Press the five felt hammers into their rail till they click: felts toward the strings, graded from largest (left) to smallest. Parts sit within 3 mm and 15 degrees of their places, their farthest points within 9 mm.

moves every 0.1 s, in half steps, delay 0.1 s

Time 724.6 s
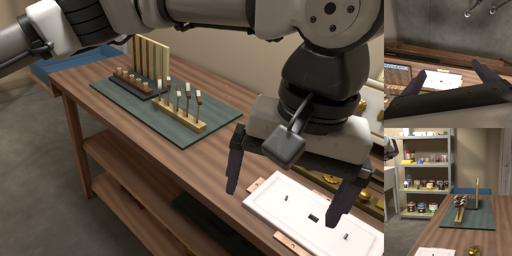C535 R533569308500600500407500537110e466529366

hold
B504501500
B515504500
B531509500
B546513500
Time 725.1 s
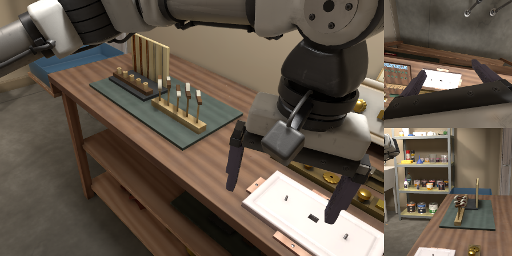C535 R533569313500600500407500537110e467529372

B556516500
B560517500
B559517500
B553515501
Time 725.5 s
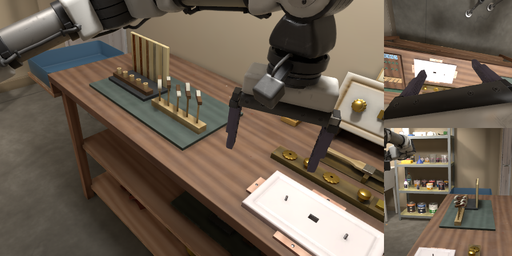C535 R536569337500600500407500537110e469529396

B542512501
B527507500
hold
hold
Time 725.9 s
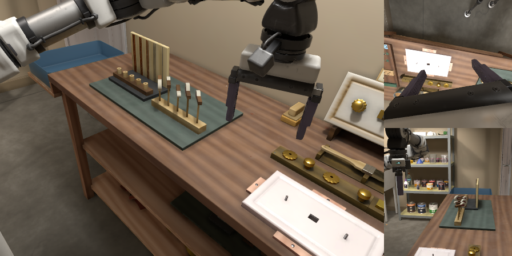C535 R537569351500600499407500537110e470529409

hold
hold
hold
hold
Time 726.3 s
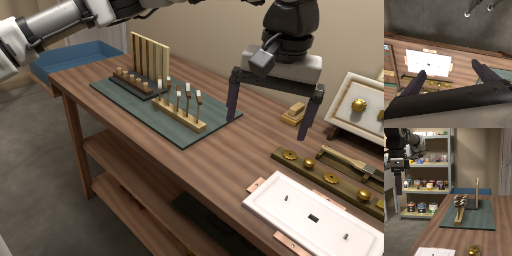C535 R537569350500600500407500537110e470529408

hold
R497500506500496500460
R495502515500486500460
R486506538500466500460
R475508561500444500500
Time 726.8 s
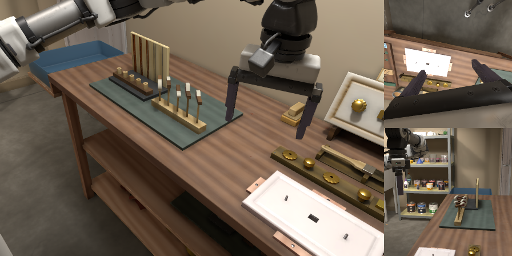C535 R537569351500600500406500534110e470529409

R463512589500422500500
R456512606500408500460
R453512614500400500460
R453512614499396501460
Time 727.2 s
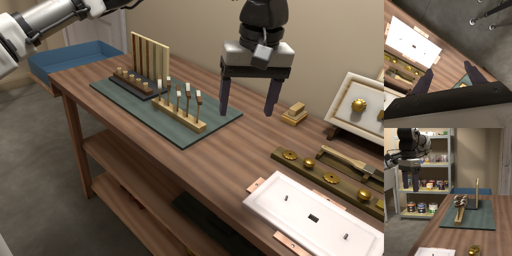C535 R529572370500600500403501477070e455527425

R452512616499396501460e417500563
R452514616500396500460e420514561
R452514616500396500472
R453512614500396500500
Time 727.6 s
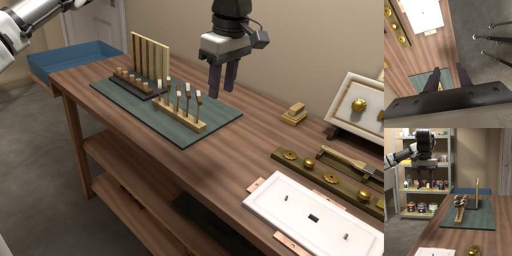C535 R520574393501600500442500418024e438527437

R453512614501396501500e418492532
R453512614501396501500e426516535
R453514617500396500500e428518531
R455514613500400500500
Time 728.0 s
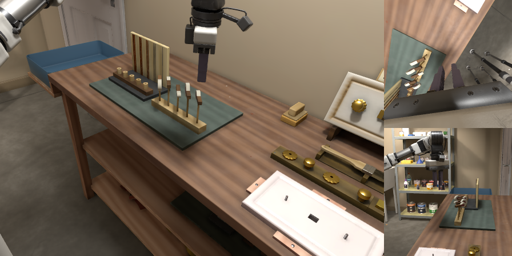C535 R510577416500600500511500401018e422529444

R459512598500410500500
R467510579500428500500
R480508552500452500500
R489504529501474501500
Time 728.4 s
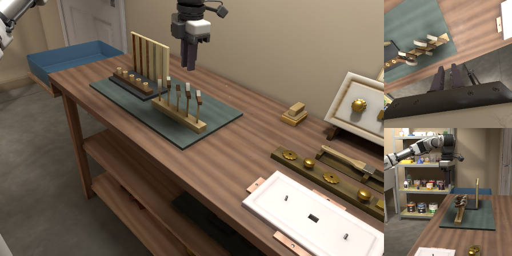C535 R504579433501600500560499420018e414528445

hold
hold
hold
hold
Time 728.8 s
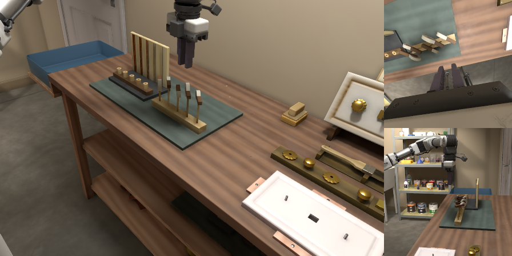C535 R502579437500600500569500427018e412527445

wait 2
R500504503500496500500
R501510507499486501500
R504522519497466500500
R506534530496444501500
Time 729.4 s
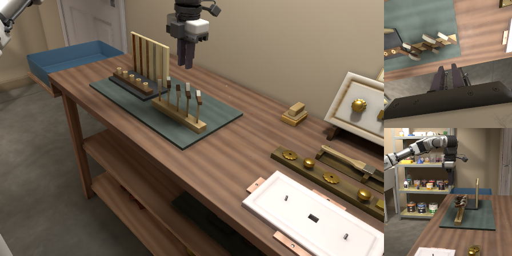C535 R503581438500600499576500435018e413528445

R507544543494422503500
R509546548494410503500
R510546546494414503500
R508542539496428501500
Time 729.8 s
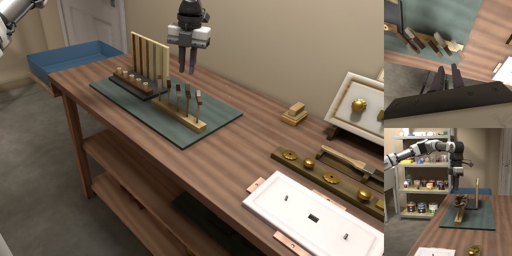C535 R504590447499600495599500486018e414530446

R506530524497452500500
R502516514499474499500
hold
R500500503500498500500
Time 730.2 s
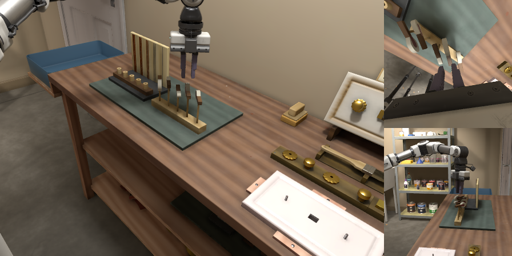C535 R505594451501600493600500509018e414532447

hold
hold
hold
R501516499
R504532499
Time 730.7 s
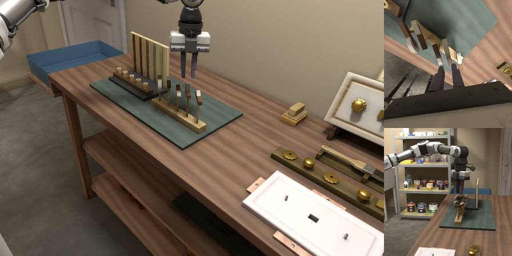C535 R505594451501600493600500509018e415532447

R504546499
R504546499
R501548499
R501544499
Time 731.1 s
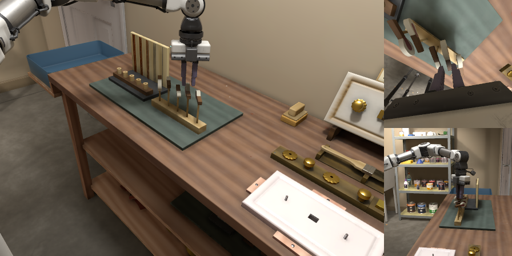C535 R506603450501600493600500509018e416536448

R500536497
R500528497500500500482
R500516500
R500508500
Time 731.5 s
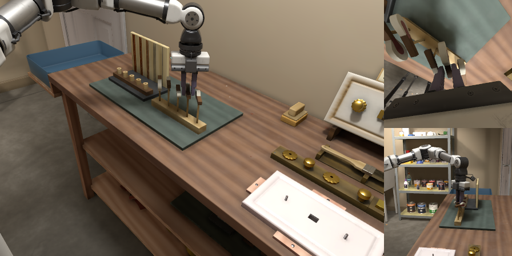C535 R506610450501600493600500509018e416539448

hold
hold
R500502500
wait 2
R500492494507500502500
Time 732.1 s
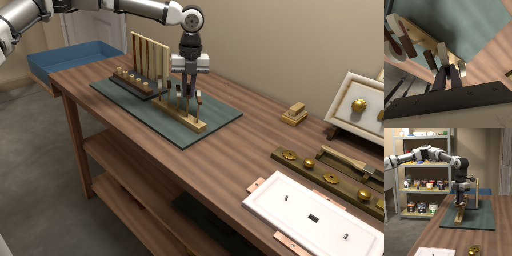C535 R506610450501600493600500509012e416539448

R500478489513500502500
R502442490511500500500
R500410497506500500500
R501386501e493472493
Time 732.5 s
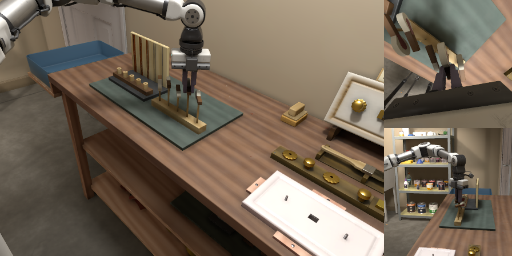C535 R506603449500600500600500509012e416535447

R499380501e496478493
R499390501e499476490
R495408507
R484442518500506500500
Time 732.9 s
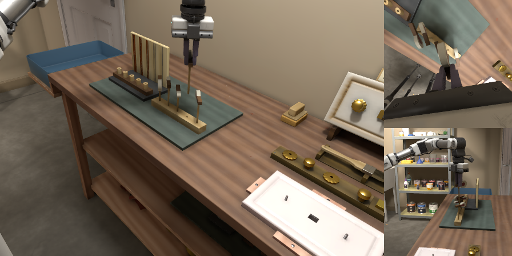C535 R506578449500600500600500509012e415527444

R465474538500512500500
R437494564500522500500
R415500587500530500500
R400502604500536500500
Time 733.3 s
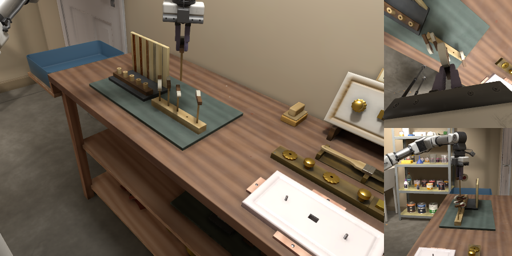C535 R495575460500600500600500495012e406527446

R394502609500536500500
R392502610500538500500
R392500610501538501500
R391500612501538501500
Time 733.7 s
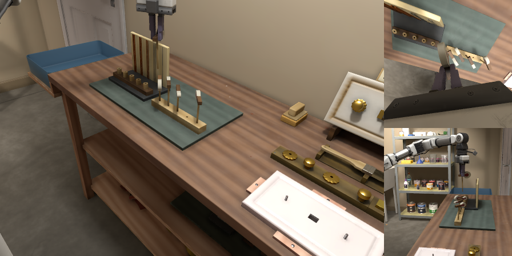C535 R474575483501600500595499470012e391531447

R391500612501538501500
R391500612500538500500e467512500
R394504609500538500500e483508502
R398518605501538501500e490518504
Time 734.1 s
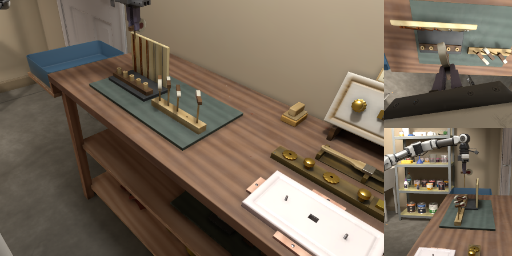C535 R452575505501600499584499446012e384533447

R406536595501536501500
R428562575501528501500
R450580552501518501500
R476570527501510501500
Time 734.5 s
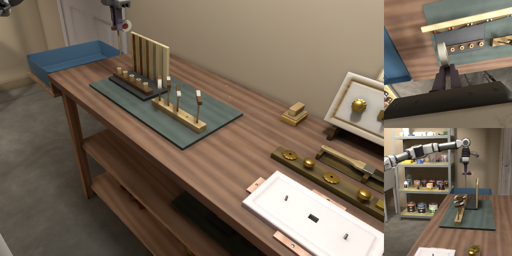C535 R437586521500600499572500431012e383540449

R491544511
hold
R501504499
R501500499
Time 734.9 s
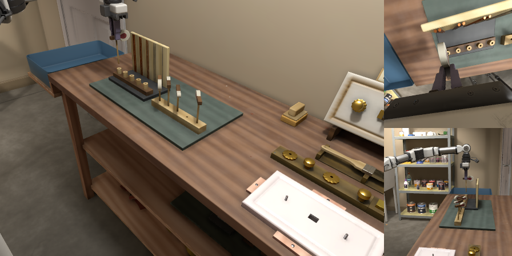C535 R436592522500600500571500430012e383543450

hold
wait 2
R501508501
R501516501499500501500
R501522501
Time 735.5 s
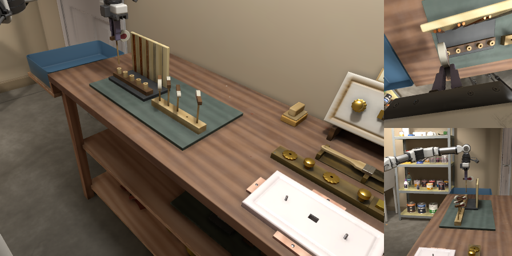C535 R436593522500600500571500430012e383544450

R501522501
R500522500
R500522500
R499524501
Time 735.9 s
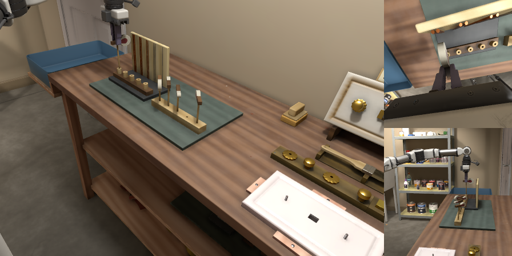C535 R436597522499600499571500430012e383546450

R500526500
R500522500
R500514500
hold
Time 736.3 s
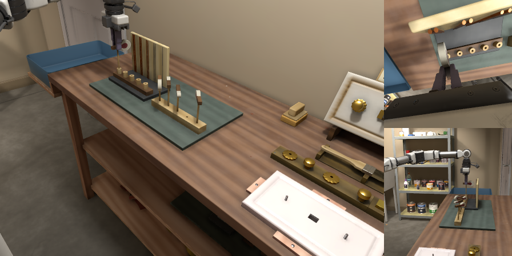C535 R436602522499600499571500430012e382548450

hold
R500514500
R500524500
R500530500
R500530500
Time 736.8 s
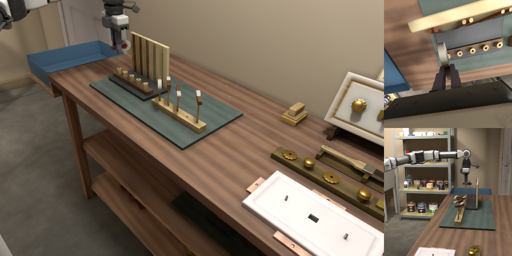C535 R436602523500600500571500430012e382548450

hold
hold
hold
R501510499
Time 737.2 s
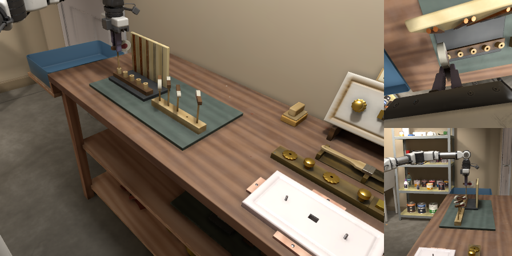C535 R436603523500600500571500430012e382549450

R501502499
R501498499
R501496499
hold
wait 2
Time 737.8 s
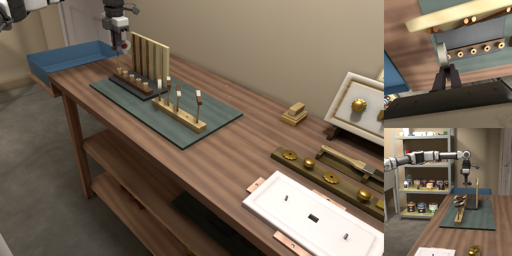C535 R436603523499600500571500430012e382549450

R500496500499500501510
R500496500499500501507
hold
hold
R500498500
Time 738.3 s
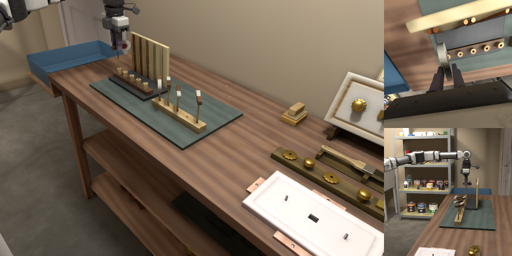C535 R436603523499600499571500430022e383548450

hold
hold
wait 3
R500490500
R500476500
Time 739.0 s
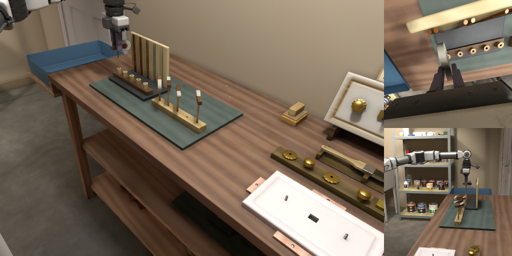C535 R436602523499600499571500430019e383548450

R501442499
R504416496500504500500
R515402486500520500500
R527412473500538500500
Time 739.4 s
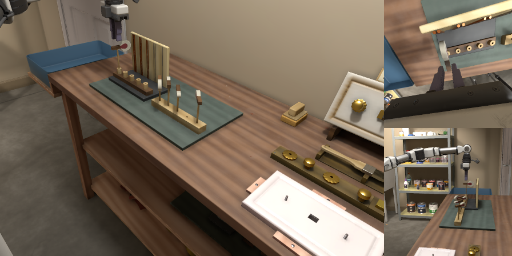C535 R437588521499600499568500427019e385541449

R546440452499562501500
R559472434499584501500
R570498422499600501500
R572510419499604501500
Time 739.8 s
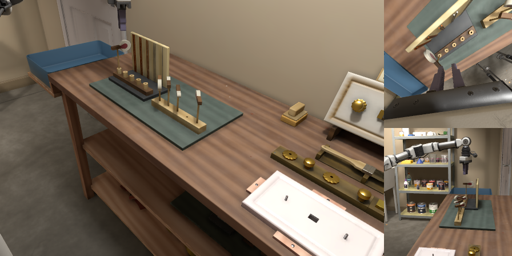C535 R448580510498600500521500402019e384537448

R575524417499606501500
R577536415499608501500
R575544417500608500500
R577546418500606500500
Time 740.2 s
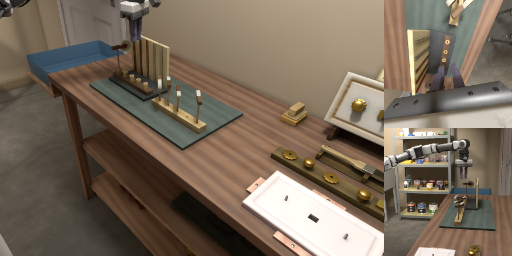C535 R463586493497600502449500414019e385540449

R577546418500606500500
R572546419501604501500
R565542429501592501500
R552538441500574500500
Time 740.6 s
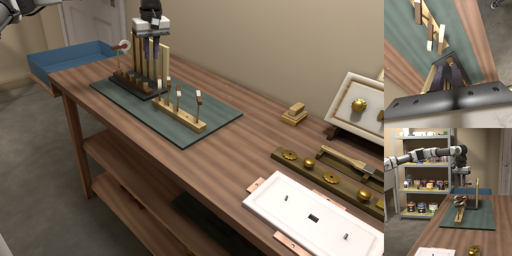C535 R475594479498600505408500461019e389544451

R535526462500548500500
R518516481500526500500
R506504495500510500500
R501502499
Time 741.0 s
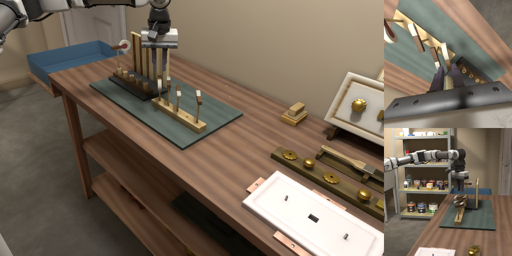C535 R482599472500600505400500490019e393547451

hold
R500500500
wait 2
R500512503
R498526504499500499500
R500540503
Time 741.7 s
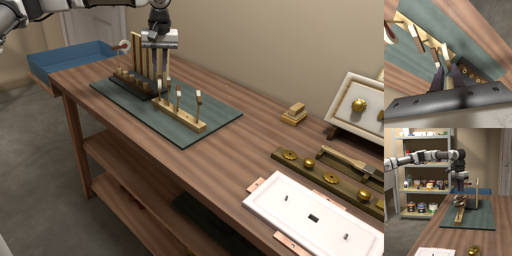C535 R482600472500600505400500490019e393547452

R500544503
R500542500
R500532500500500500481
R500520500
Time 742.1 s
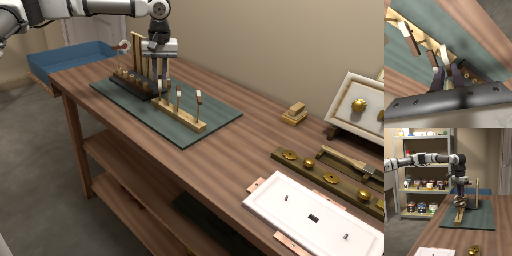C535 R482608472500600504400501491019e392552452

hold
R500502500
hold
hold
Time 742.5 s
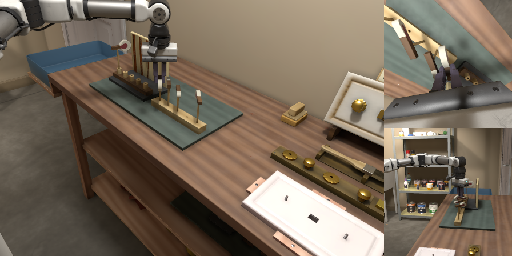C535 R482610472500600504400501490012e392553452

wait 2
R501490504496500501500
R500476508490500501500
R498442510492498500500
R494414508497492500500
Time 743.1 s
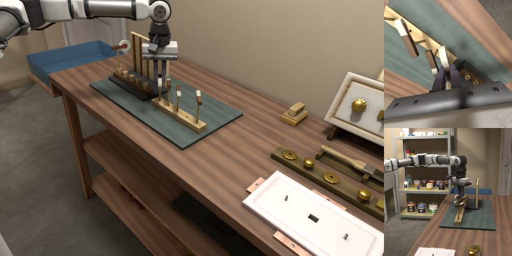C535 R482608473500600501400500491012e393552452

R484396518500474500500
R472398529500454500500
R459424547500430500500
R448456556500412500500
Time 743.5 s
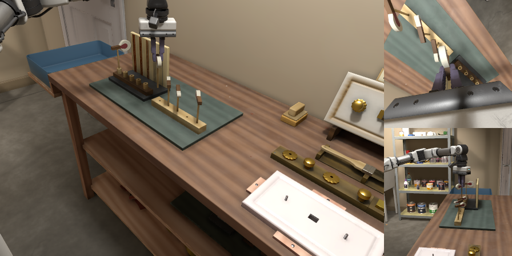C535 R478588478500600500405500469012e391541450

R439484564500400500500
R438496566500398500500
R439500567501396501500e479498498
R441500566501396501500
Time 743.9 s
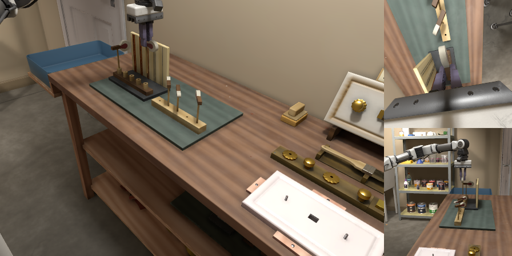C535 R468584489501600500439500421012e387539449

R439502564500396500500
R438500566500396500500
R439500564500398500500
R441504563501400501500
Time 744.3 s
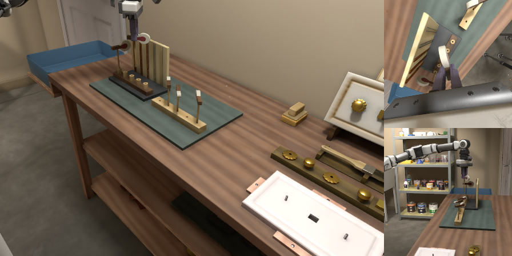C535 R454584503500600499515499401012e383538449

R448518556501412501500
R459532547501428501500
R473538530500454500500
R487532515500474500500
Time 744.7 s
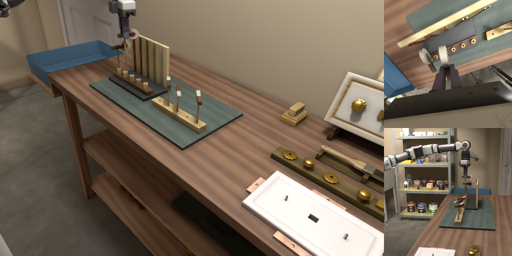C535 R445588514500600500566500425012e383540449

R494518505
R499508501
hold
hold
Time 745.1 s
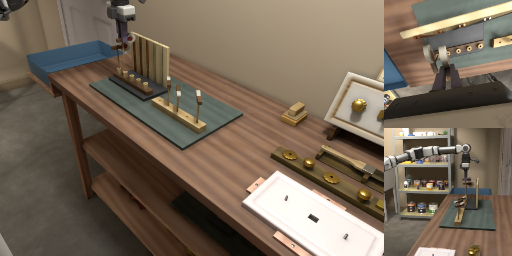C535 R443592515500600500571500430012e382541449

hold
hold
hold
R501500499
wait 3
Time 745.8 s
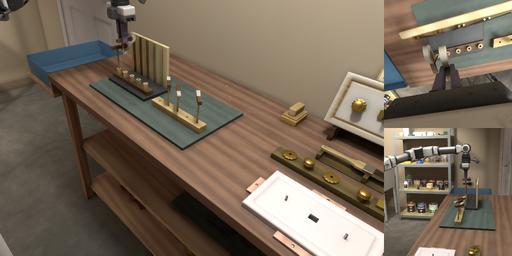C535 R444592515500600500571500430012e382541449

R500508500
R501516501503498500500
R501524501
R503524500
R500522500
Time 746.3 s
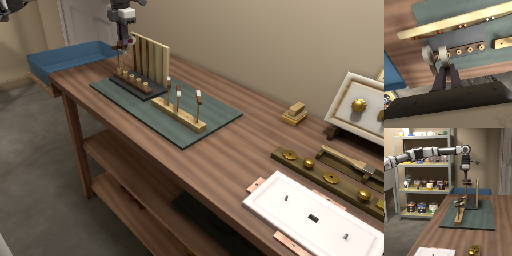C535 R444595515500600501572500430012e381543449

R500522500
R500524500
R500526500
R500522500
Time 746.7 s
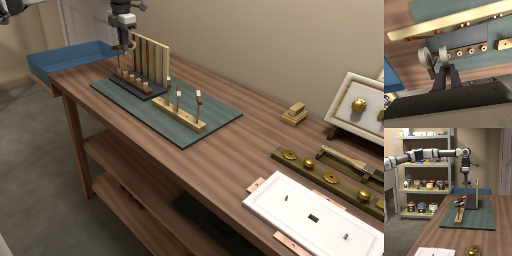C535 R444599515500600501572501430012e381545450

R500514500
hold
hold
R500512500
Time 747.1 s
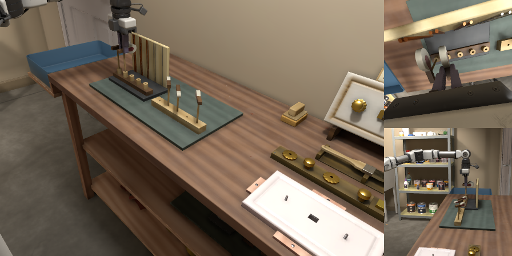C535 R444602515500600501572501430012e381546450

R500518500
R500522500
R500522500
R501522499
hold
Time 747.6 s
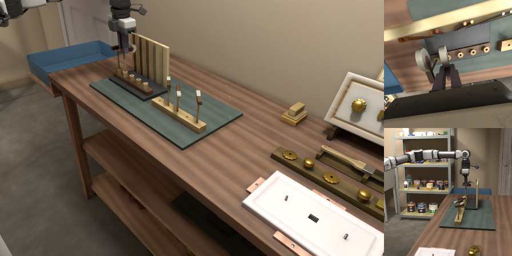C535 R444602515500600502572501430012e381546450

hold
R501510499
R501500499
R501496499
R501494499
hold
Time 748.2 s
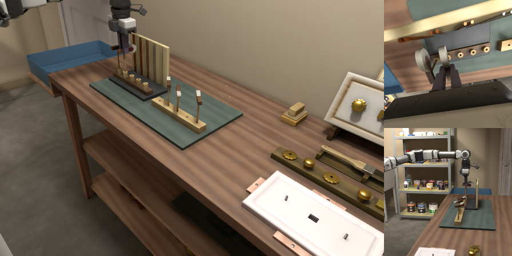C535 R444602515500600501572501430012e381546450

hold
hold
R501494499500500500514
hold
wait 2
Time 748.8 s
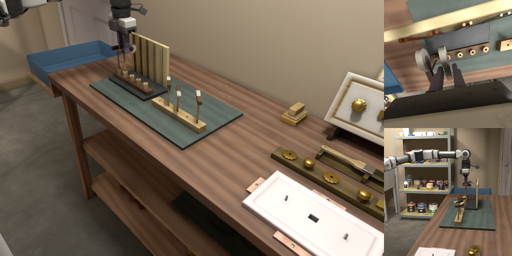C535 R444601515500600501572501430026e381546450

hold
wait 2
R500488500
R500474500
R500460500
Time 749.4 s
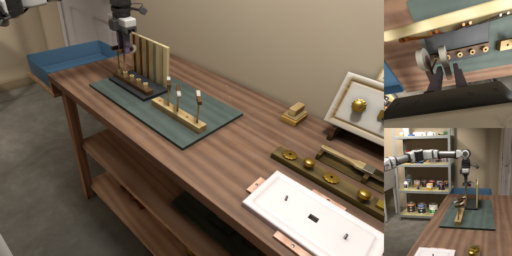C535 R444601515500600501572501430026e381546450

R501458499
R505472493499498501500
R515488484499494501500
R540502460499486501500
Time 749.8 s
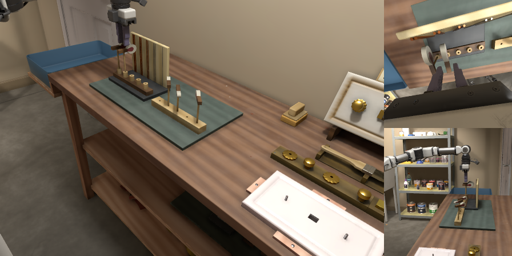C535 R444593515500600501572501431026e382542449

R563506436500480500500
R587508414499472501500
R599508401499466501500
R607508392497462503500
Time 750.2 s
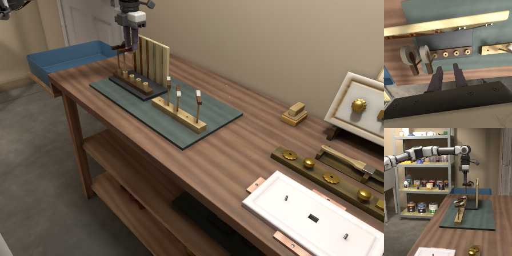C535 R458594501499600500582501443026e385540449

R608508390496462501500
R608508390496462501500
R606508391497462500500
R609508391497462500500
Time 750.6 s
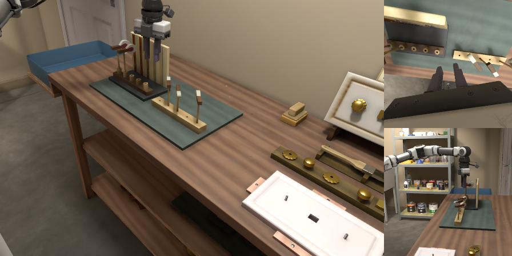C535 R479596479498600497594501466026e397538450

R607508392497462500500
R607508392496462501500
R605508395496462501500
R593508406497468500500
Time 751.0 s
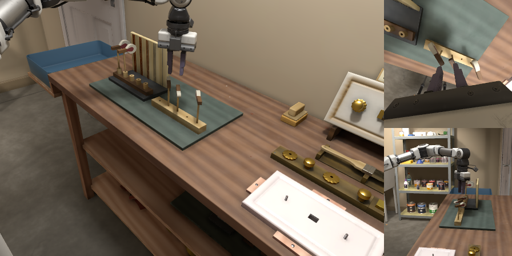C535 R498597460498600495599501488026e409537449

R575508422497474500500
R547504451500482500500
R525502474500490500500
R509502492
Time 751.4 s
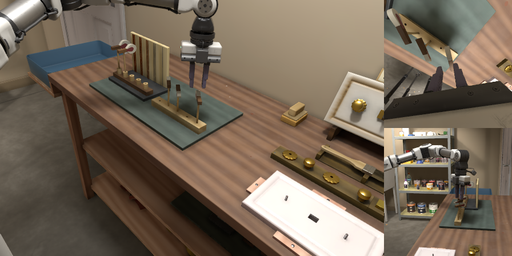C535 R513599444498600494600502507026e424537446

hold
hold
hold
hold
R500512500
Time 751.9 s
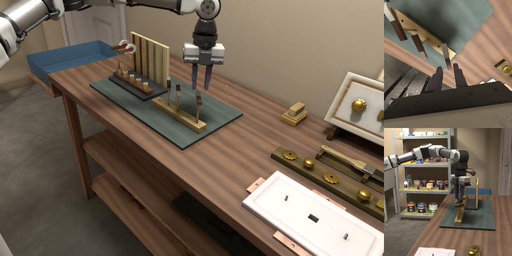C535 R515599443499600494600502509026e425537446

R500526500500502497500
R500540500
R499544499
R500540497
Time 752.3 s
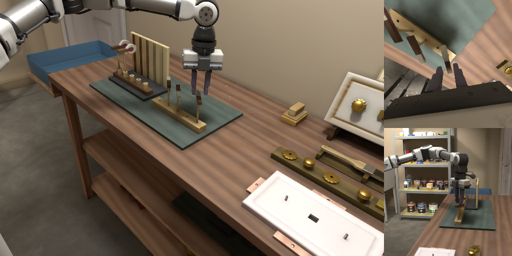C535 R515606442500600494600501508026e424540447

R500532497500500500474
R500520500
R500510500
hold
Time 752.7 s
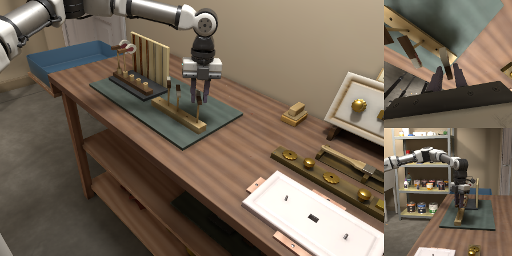C535 R515611442500600494600501508026e425542447

hold
hold
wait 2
R499490493507500499500
R499476490513500499500
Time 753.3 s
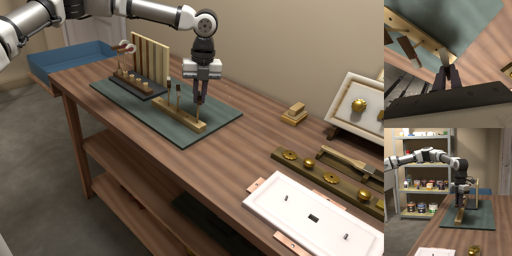C535 R515611442500600494600501508012e424541447

R500442492511500500500
R499412499
R490386512500504500500
R473380527500510500500
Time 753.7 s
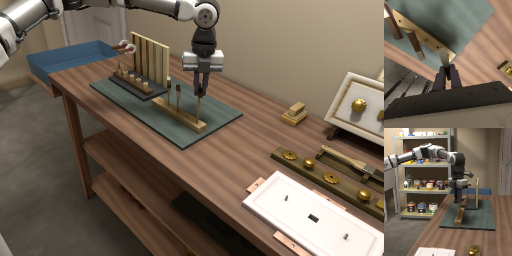C535 R514598441500600500600500508012e423532445

R448388553500520500500
R425408578500528500500
R406442601499536501500e419496512
R397472609499540501500
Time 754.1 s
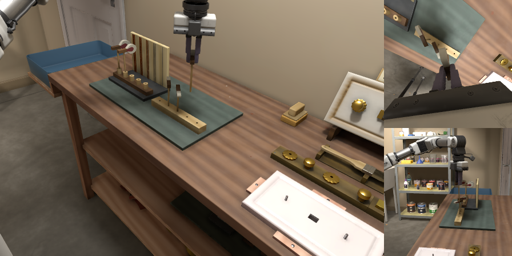C535 R503577453501600500600499492012e411526445

R392494613500542500500
R391500615500542500500
R389502613501542501500
R392504613501542501500
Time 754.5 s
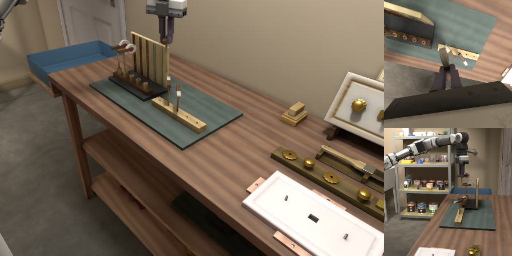C535 R482575476500600499593499464012e395530447

R394518612501544501500
R395536611500542500500
R407564597500538500500
R423578579500530500500
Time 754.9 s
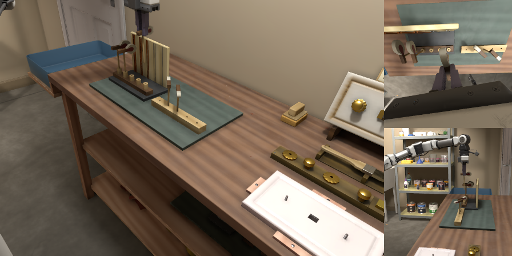C535 R463578495500600499581500442012e387534448

R451568550501520501500
R475542526503510500500
R491518508503504500500
hold
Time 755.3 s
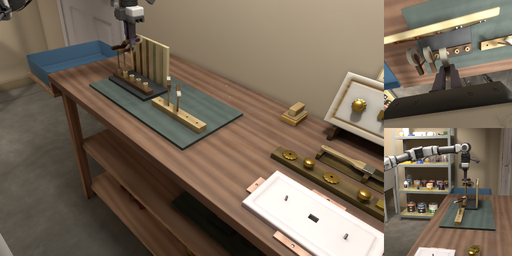C535 R452591507500600500572500430012e383542449

hold
hold
hold
R500510500
R499522501499500501500
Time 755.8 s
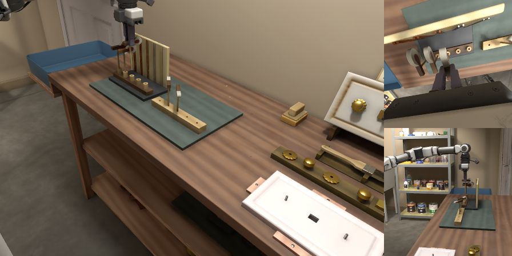C535 R451592507500600500571500430012e382542449

R499528501
R500524500
R500524500
R500524500
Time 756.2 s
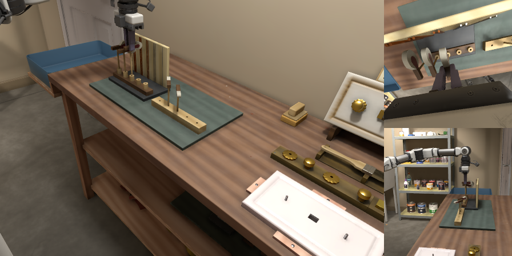C535 R451597507499600500571500430012e382544450

R500526500
R500524500
R500520500
R500514500
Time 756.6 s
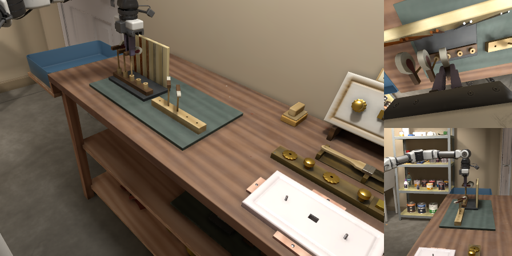C535 R451601507499600500571500430012e382546450

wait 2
R500512500
R500520500
R500522500
R500524500
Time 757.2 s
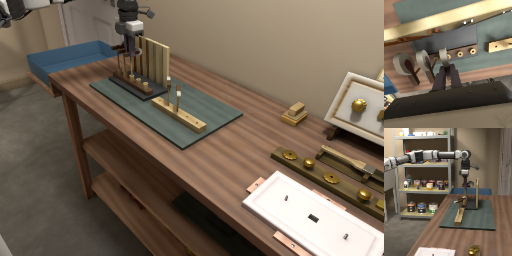C535 R451602507500600500571500430012e382547450

hold
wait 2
R500512500
R500502500
R500498500
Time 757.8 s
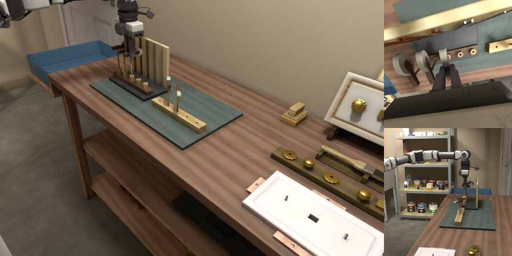C535 R451602508500600500571500430012e381547450

R499496499
hold
hold
R500494500
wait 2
R500494500500500500514
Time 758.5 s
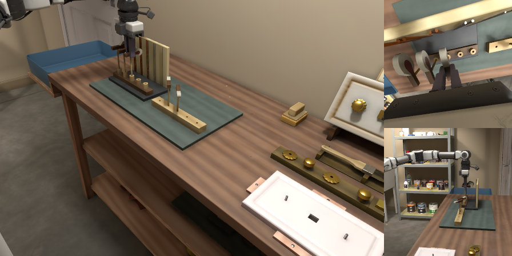C535 R451602508500600500571500430012e381547450

hold
hold
hold
hold
hold
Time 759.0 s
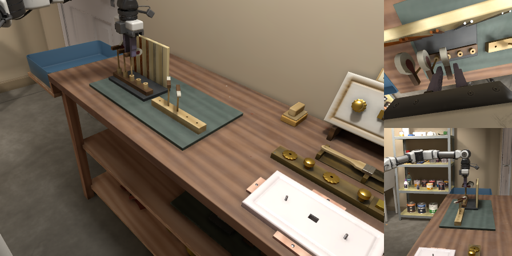C535 R451601508500600500571500430026e382547450

hold
R499502499
hold
hold
hold
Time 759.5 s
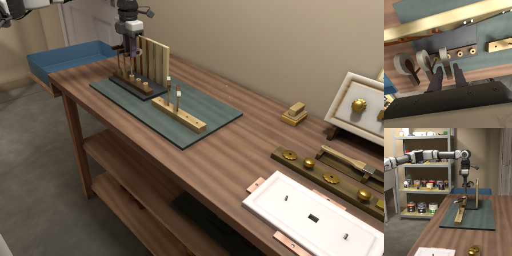C535 R451602507500600500571500430026e381547450

R500488500
R500474500
R503460500
R504458496500498500500
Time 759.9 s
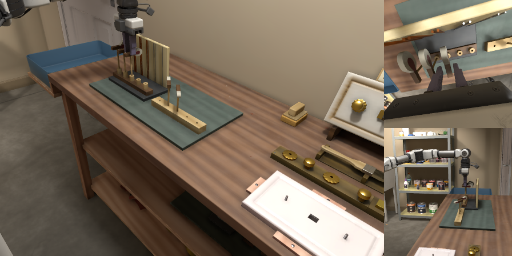C535 R451599507500600500571500430026e382546450

R518470484500490500500
R531490466499478501500
R557504441499464501500
R575508422499452501500
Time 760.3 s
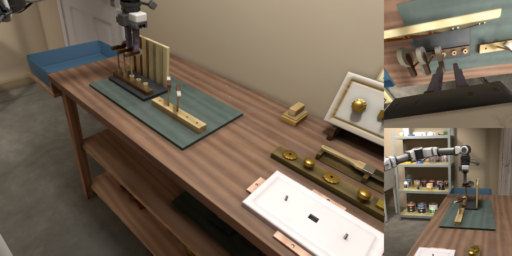C535 R457594501499600499580500440026e384542450

R589510407497444500500
R591514404496440501500
R593516403496438501500
R593514406497440500500
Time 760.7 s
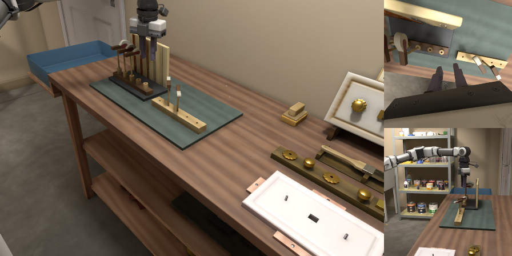C535 R473596485499600497596500471026e389541450

R583512415499446499500e547504503
R566512430497456497500e541506503
R541510456496470498500
R522504477499484499500
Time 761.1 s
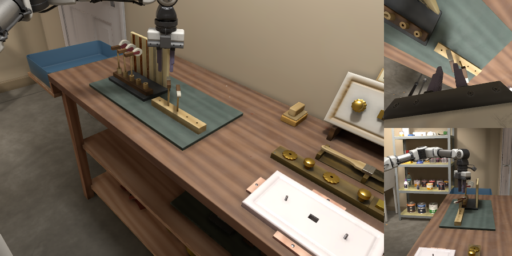C535 R488599469501600496600499505026e398541451

R507500493500494500500
hold
hold
hold
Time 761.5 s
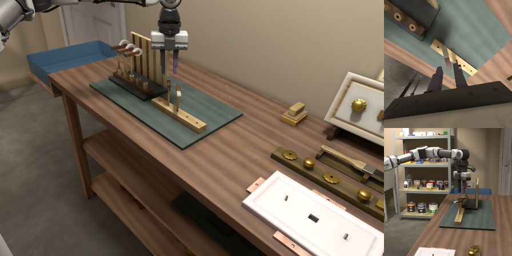C535 R490599467501600495600499510026e400541450

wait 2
R499514499
R499528499499502501500
R500542497
R500544497
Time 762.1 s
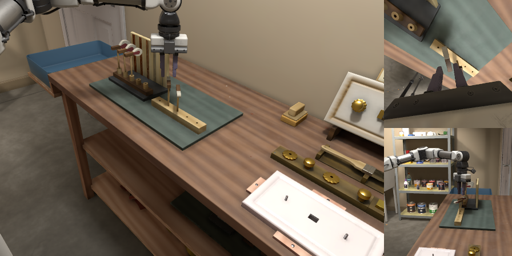C535 R490604467500600495600500509026e401543451

R500540497
R500532497500500500474
R501520499
hold
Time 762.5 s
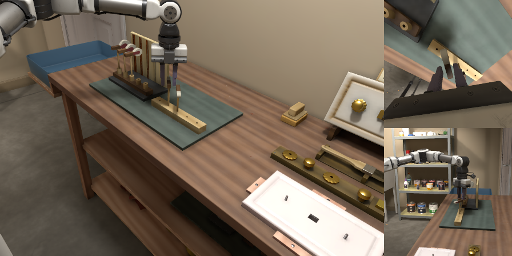C535 R490610466500600494600500509026e401545451

R500502500
hold
R500500500
hold
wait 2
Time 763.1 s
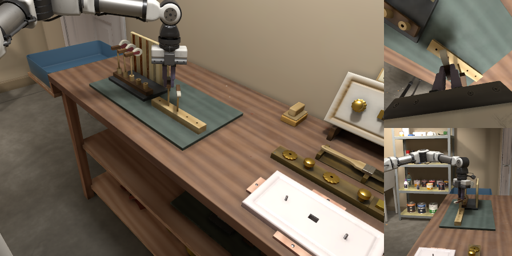C535 R490611466500600495600500509012e401546452

hold
R499490496506500500500
R499476493511500500500
R497442497508502500500
R491418508503508500500
R472410531500522500500
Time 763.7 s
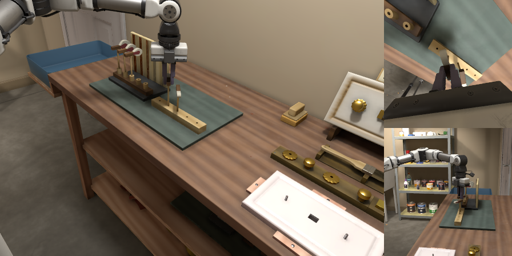C535 R489606466500600500600500508012e400542451

R450426555500540500500
R423454585500560500500
R405480604500574500500
R398498611500580500500
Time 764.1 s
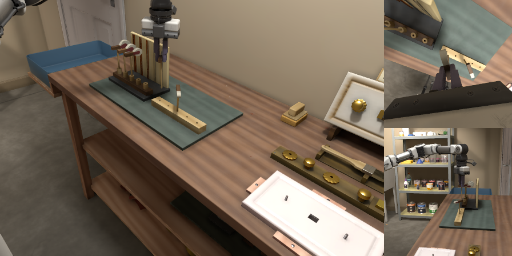C535 R478590478500600500597499477012e391538449

R404502605501578501500
R426502582501562501500
R448500556501542501500
R475506529501522501500
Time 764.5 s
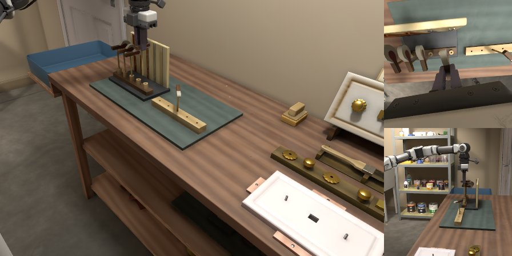C535 R462590496500600499578499437012e385540449

R491510511500510500500
R500510500
hold
hold
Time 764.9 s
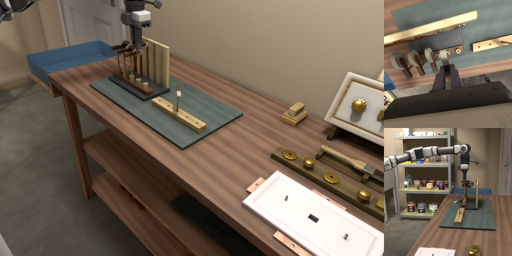C535 R459592500500600499571500430012e384542449

hold
hold
R500510500503500500500
R500520500503498500500
R499526501
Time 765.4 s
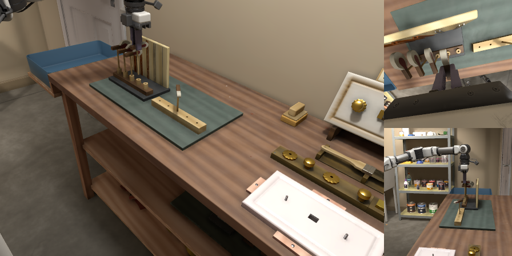C535 R459594500500600501571501430012e383542450

R499524501
R500522500
R501522499
R500526500
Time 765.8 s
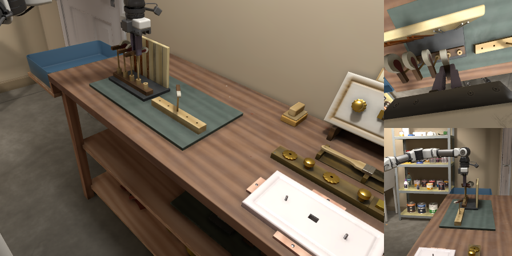C535 R459598500500600501572501430012e383544450

R500526500
R500522500
R500512500
R500506500
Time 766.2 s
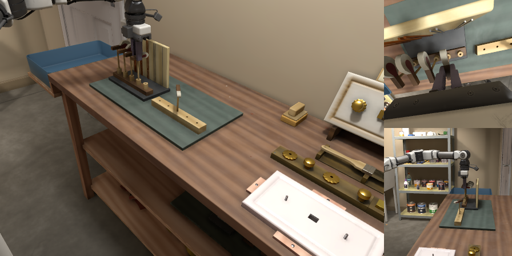C535 R459602500500600501572501430012e383546450

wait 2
R500514500
R500520500
R500524500
R500524500
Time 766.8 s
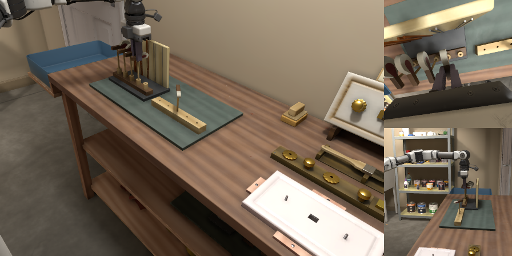C535 R459602500500600501572501430012e382547450

hold
hold
hold
R500510500
R500502500
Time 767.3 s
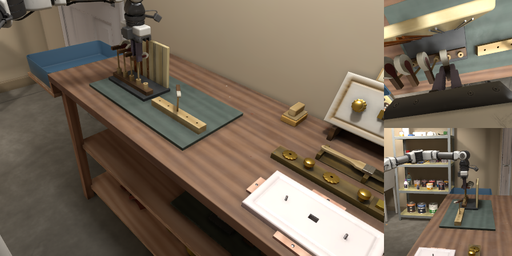C535 R459603500501600501572501430012e382547450

R500498500
R500496500
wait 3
R500496500500500500514
hold
hold
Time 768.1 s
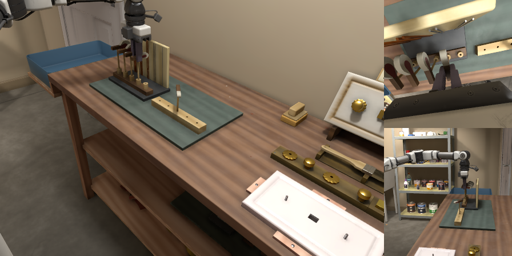C535 R459603500500600501572500430012e382547450

hold
hold
hold
hold
hold
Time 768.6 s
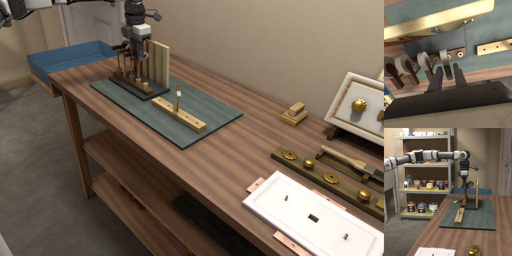C535 R459602500500600501572500430026e382546450

R500488500
R500474500
R501452499500502500500
R502442496500506500500
R512454486499520501500
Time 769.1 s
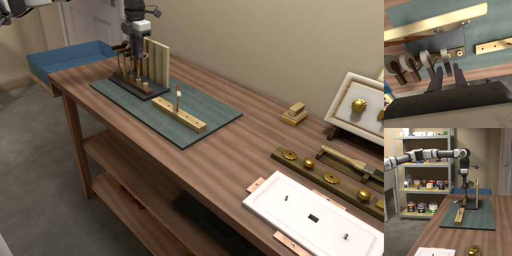C535 R459598500500600501571500430026e383544450

R524478473499538501500
R541496456500564503500
R553504443501586501500
R561508433499600501500
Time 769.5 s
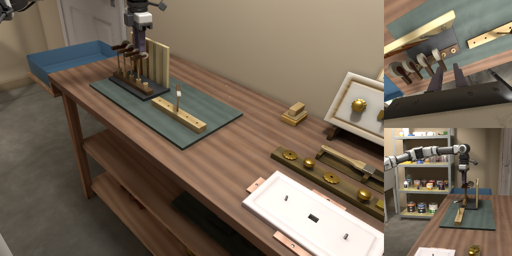C535 R463592495500600501552501415026e385541450

R561514430499606501500e529520508
R565516429499608501500
R565516429499608501500
R565514429501606501500
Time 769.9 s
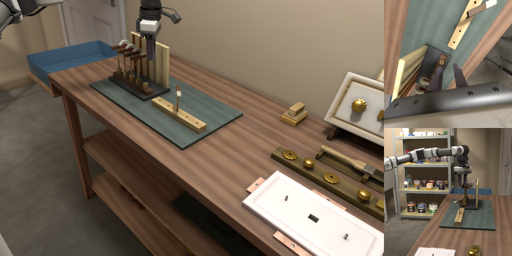C535 R477594479499600501474501403026e393545451

R562514429501606501500
R562516429501606501500
R562516432500604500500
R556516440500592500500
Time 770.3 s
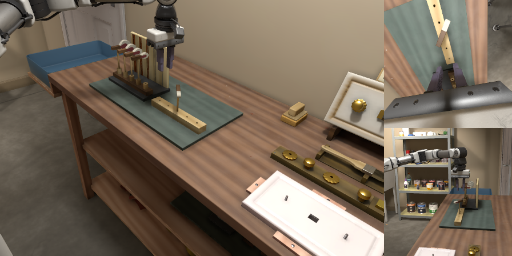C535 R489597465499600503416501446026e401547452

R546512449500574500500
R530508467500548500500
R515504484500526500500
R506502495500510500500
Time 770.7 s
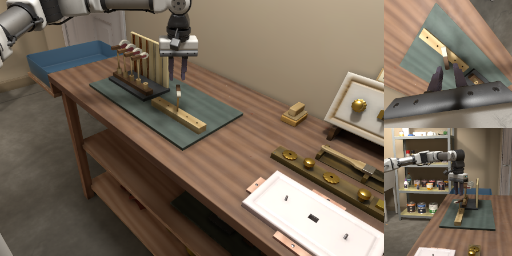C535 R497599456500600503401501489026e407548452

hold
hold
hold
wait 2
R500514503
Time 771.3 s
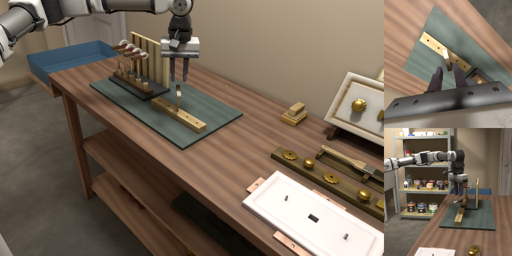C535 R498600456500600503400501491026e407549452

R501528504
R501540504
R501542501
R500540500
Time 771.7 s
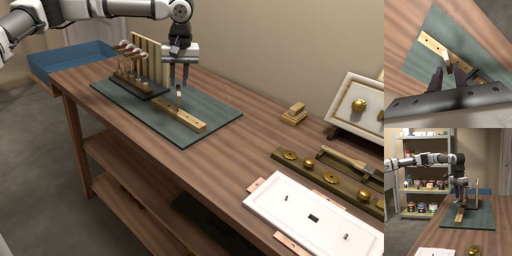C535 R498605456500600503400501491026e407551452

R500532500501500499474
R499518501
R500508500
hold
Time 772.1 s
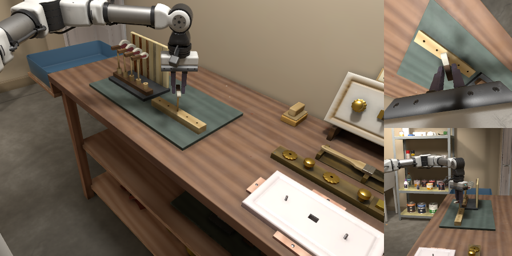C535 R498611457501600504400501491012e407554452

hold
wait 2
R501492504496500501500
R501476507493500501500
R500444508493496501500
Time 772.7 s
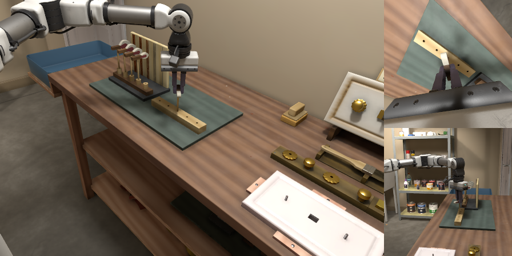C535 R498610457500600503400501491012e407554452

R495418507497490500500
R487410515500474500500
R475422526500454500500e483466497
R465452538500428500500
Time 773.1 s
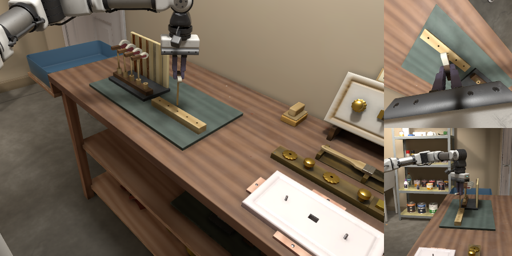C535 R497595459500600500402500479012e406546451

R457478548500410500500
R451496553500400500500
R450500555500398500500
R450502555500398500500
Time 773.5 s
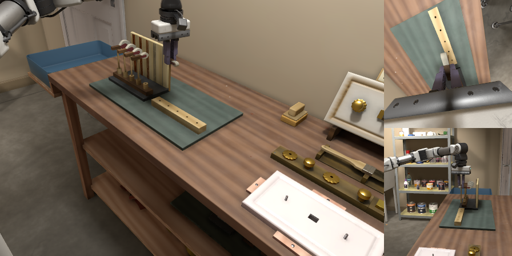C535 R488590469500600500432500426012e399543451

R450500555500398500500
R450500555500398500500
R450500555500396500500
R450500555500396500500
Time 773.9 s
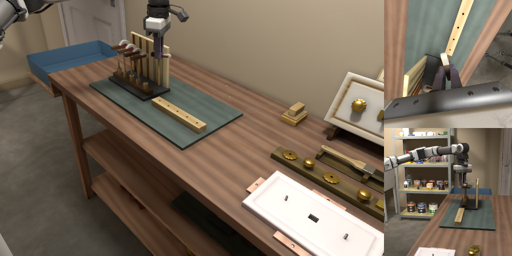C535 R478590480500600500497500400012e392541450

R453500552500400500500
R457500545501412501500
R466502537501428501500
R476506525500452500500
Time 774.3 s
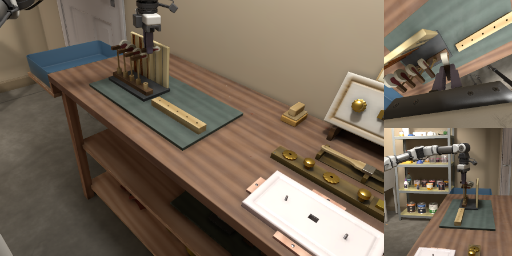C535 R470590489500600500553500415012e388540450

R488510514500474500500
R496510504
hold
R500500500
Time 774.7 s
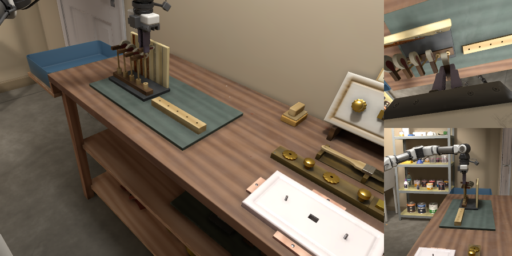C535 R467592492500600500571500430012e387540450

hold
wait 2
R500510500
R500518503
R500524503
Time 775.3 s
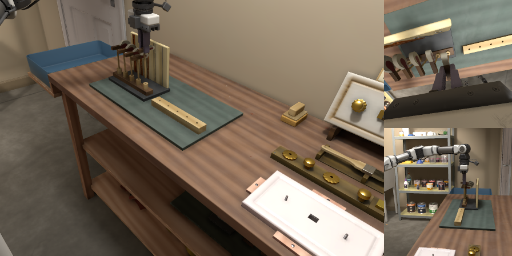C535 R467593492500600500571500430012e387541450

R501522501
R501524499
R500524500
R500526500
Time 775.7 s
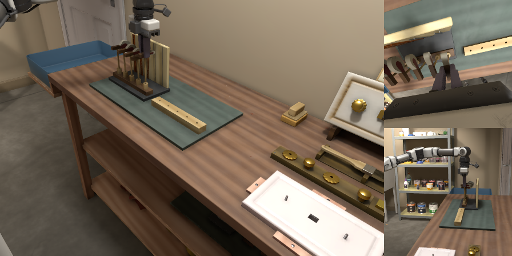C535 R467597492500600500571500430012e387543450

R500524500
R500520500
R500514500
hold
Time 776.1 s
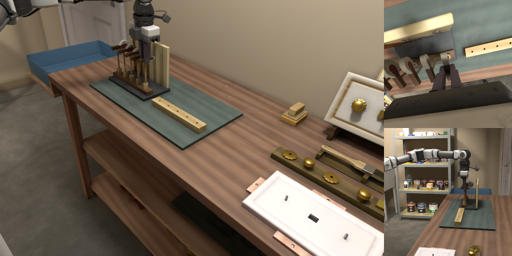C535 R467602493500600500571500430012e387545451

hold
R500512500
R499518499
R499522499
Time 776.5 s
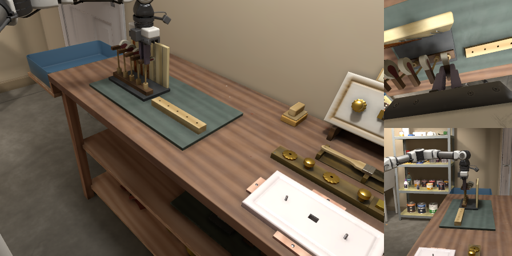C535 R467602492500600500571500430012e387545451

R500524500
hold
hold
hold
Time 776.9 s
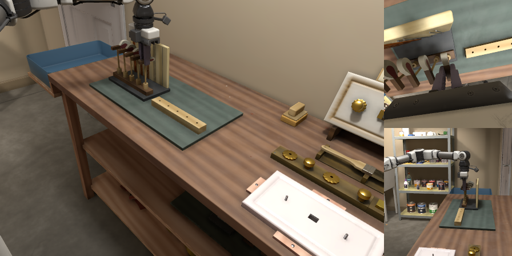C535 R467603492500600501571500430012e386545451

R499510501
R499502501
R500498500
R500496500
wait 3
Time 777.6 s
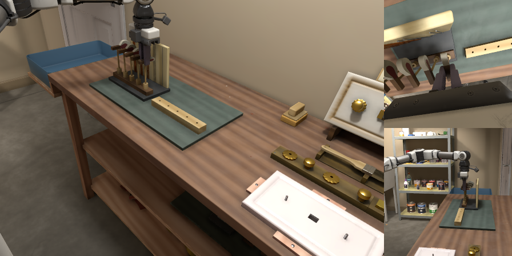C535 R467603492500600500571500430012e386545451

R500496500500498500514
hold
hold
hold
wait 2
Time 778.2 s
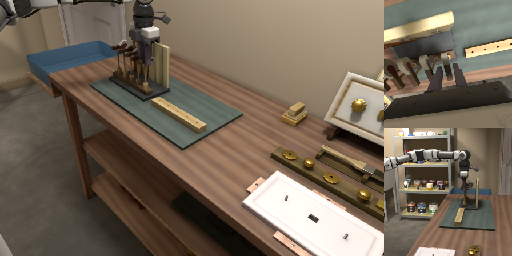C535 R467602492500600500572500430026e386545450

R500494500
R500482500
R499462499
R497440497
R493426495500500500540
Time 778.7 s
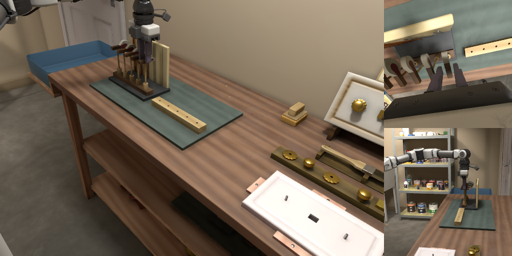C535 R467599492500600500572500430026e386543450

R488426490500500500540
R484438485500500500540
R481452482500500500540
R486466485500500500540
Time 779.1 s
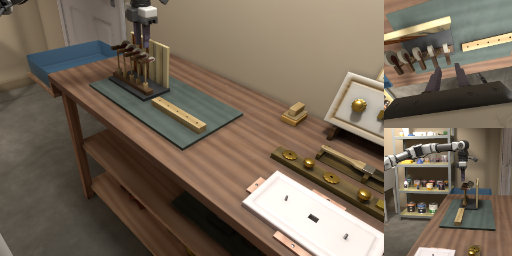C535 R465585490500600500571500430040e385536448

R490480490499500501540
R495490494499500501540
R497496497500500500540
R500500500500500500540
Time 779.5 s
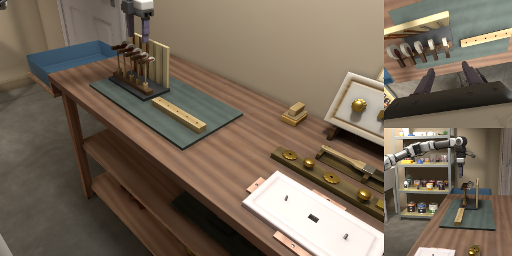C535 R462580488500600500572500430073e382533447

R500500500500500500530
hold
R500500500
hold
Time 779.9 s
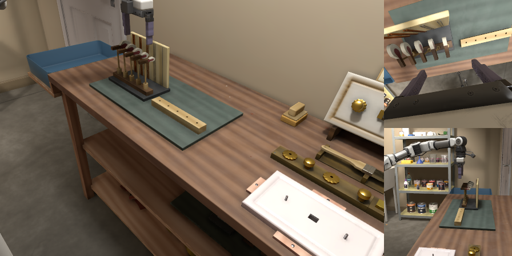C535 R462580488500600500572500430110e382533447

hold
hold
hold
hold
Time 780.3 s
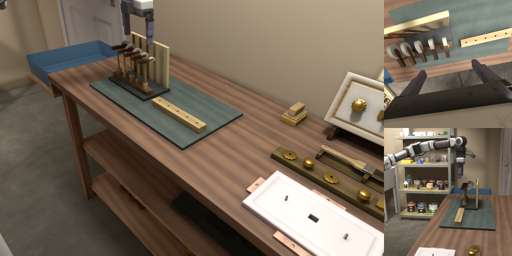C535 R462580488500600500572500430110e382533447

hold
hold
hold
hold
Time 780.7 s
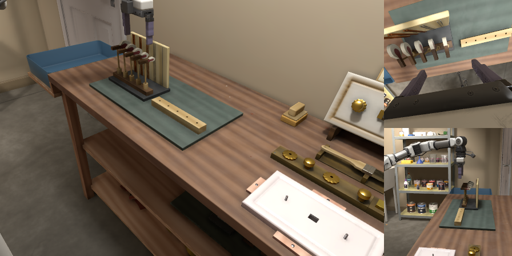C535 R462580488500600500572500430110e382533447

done
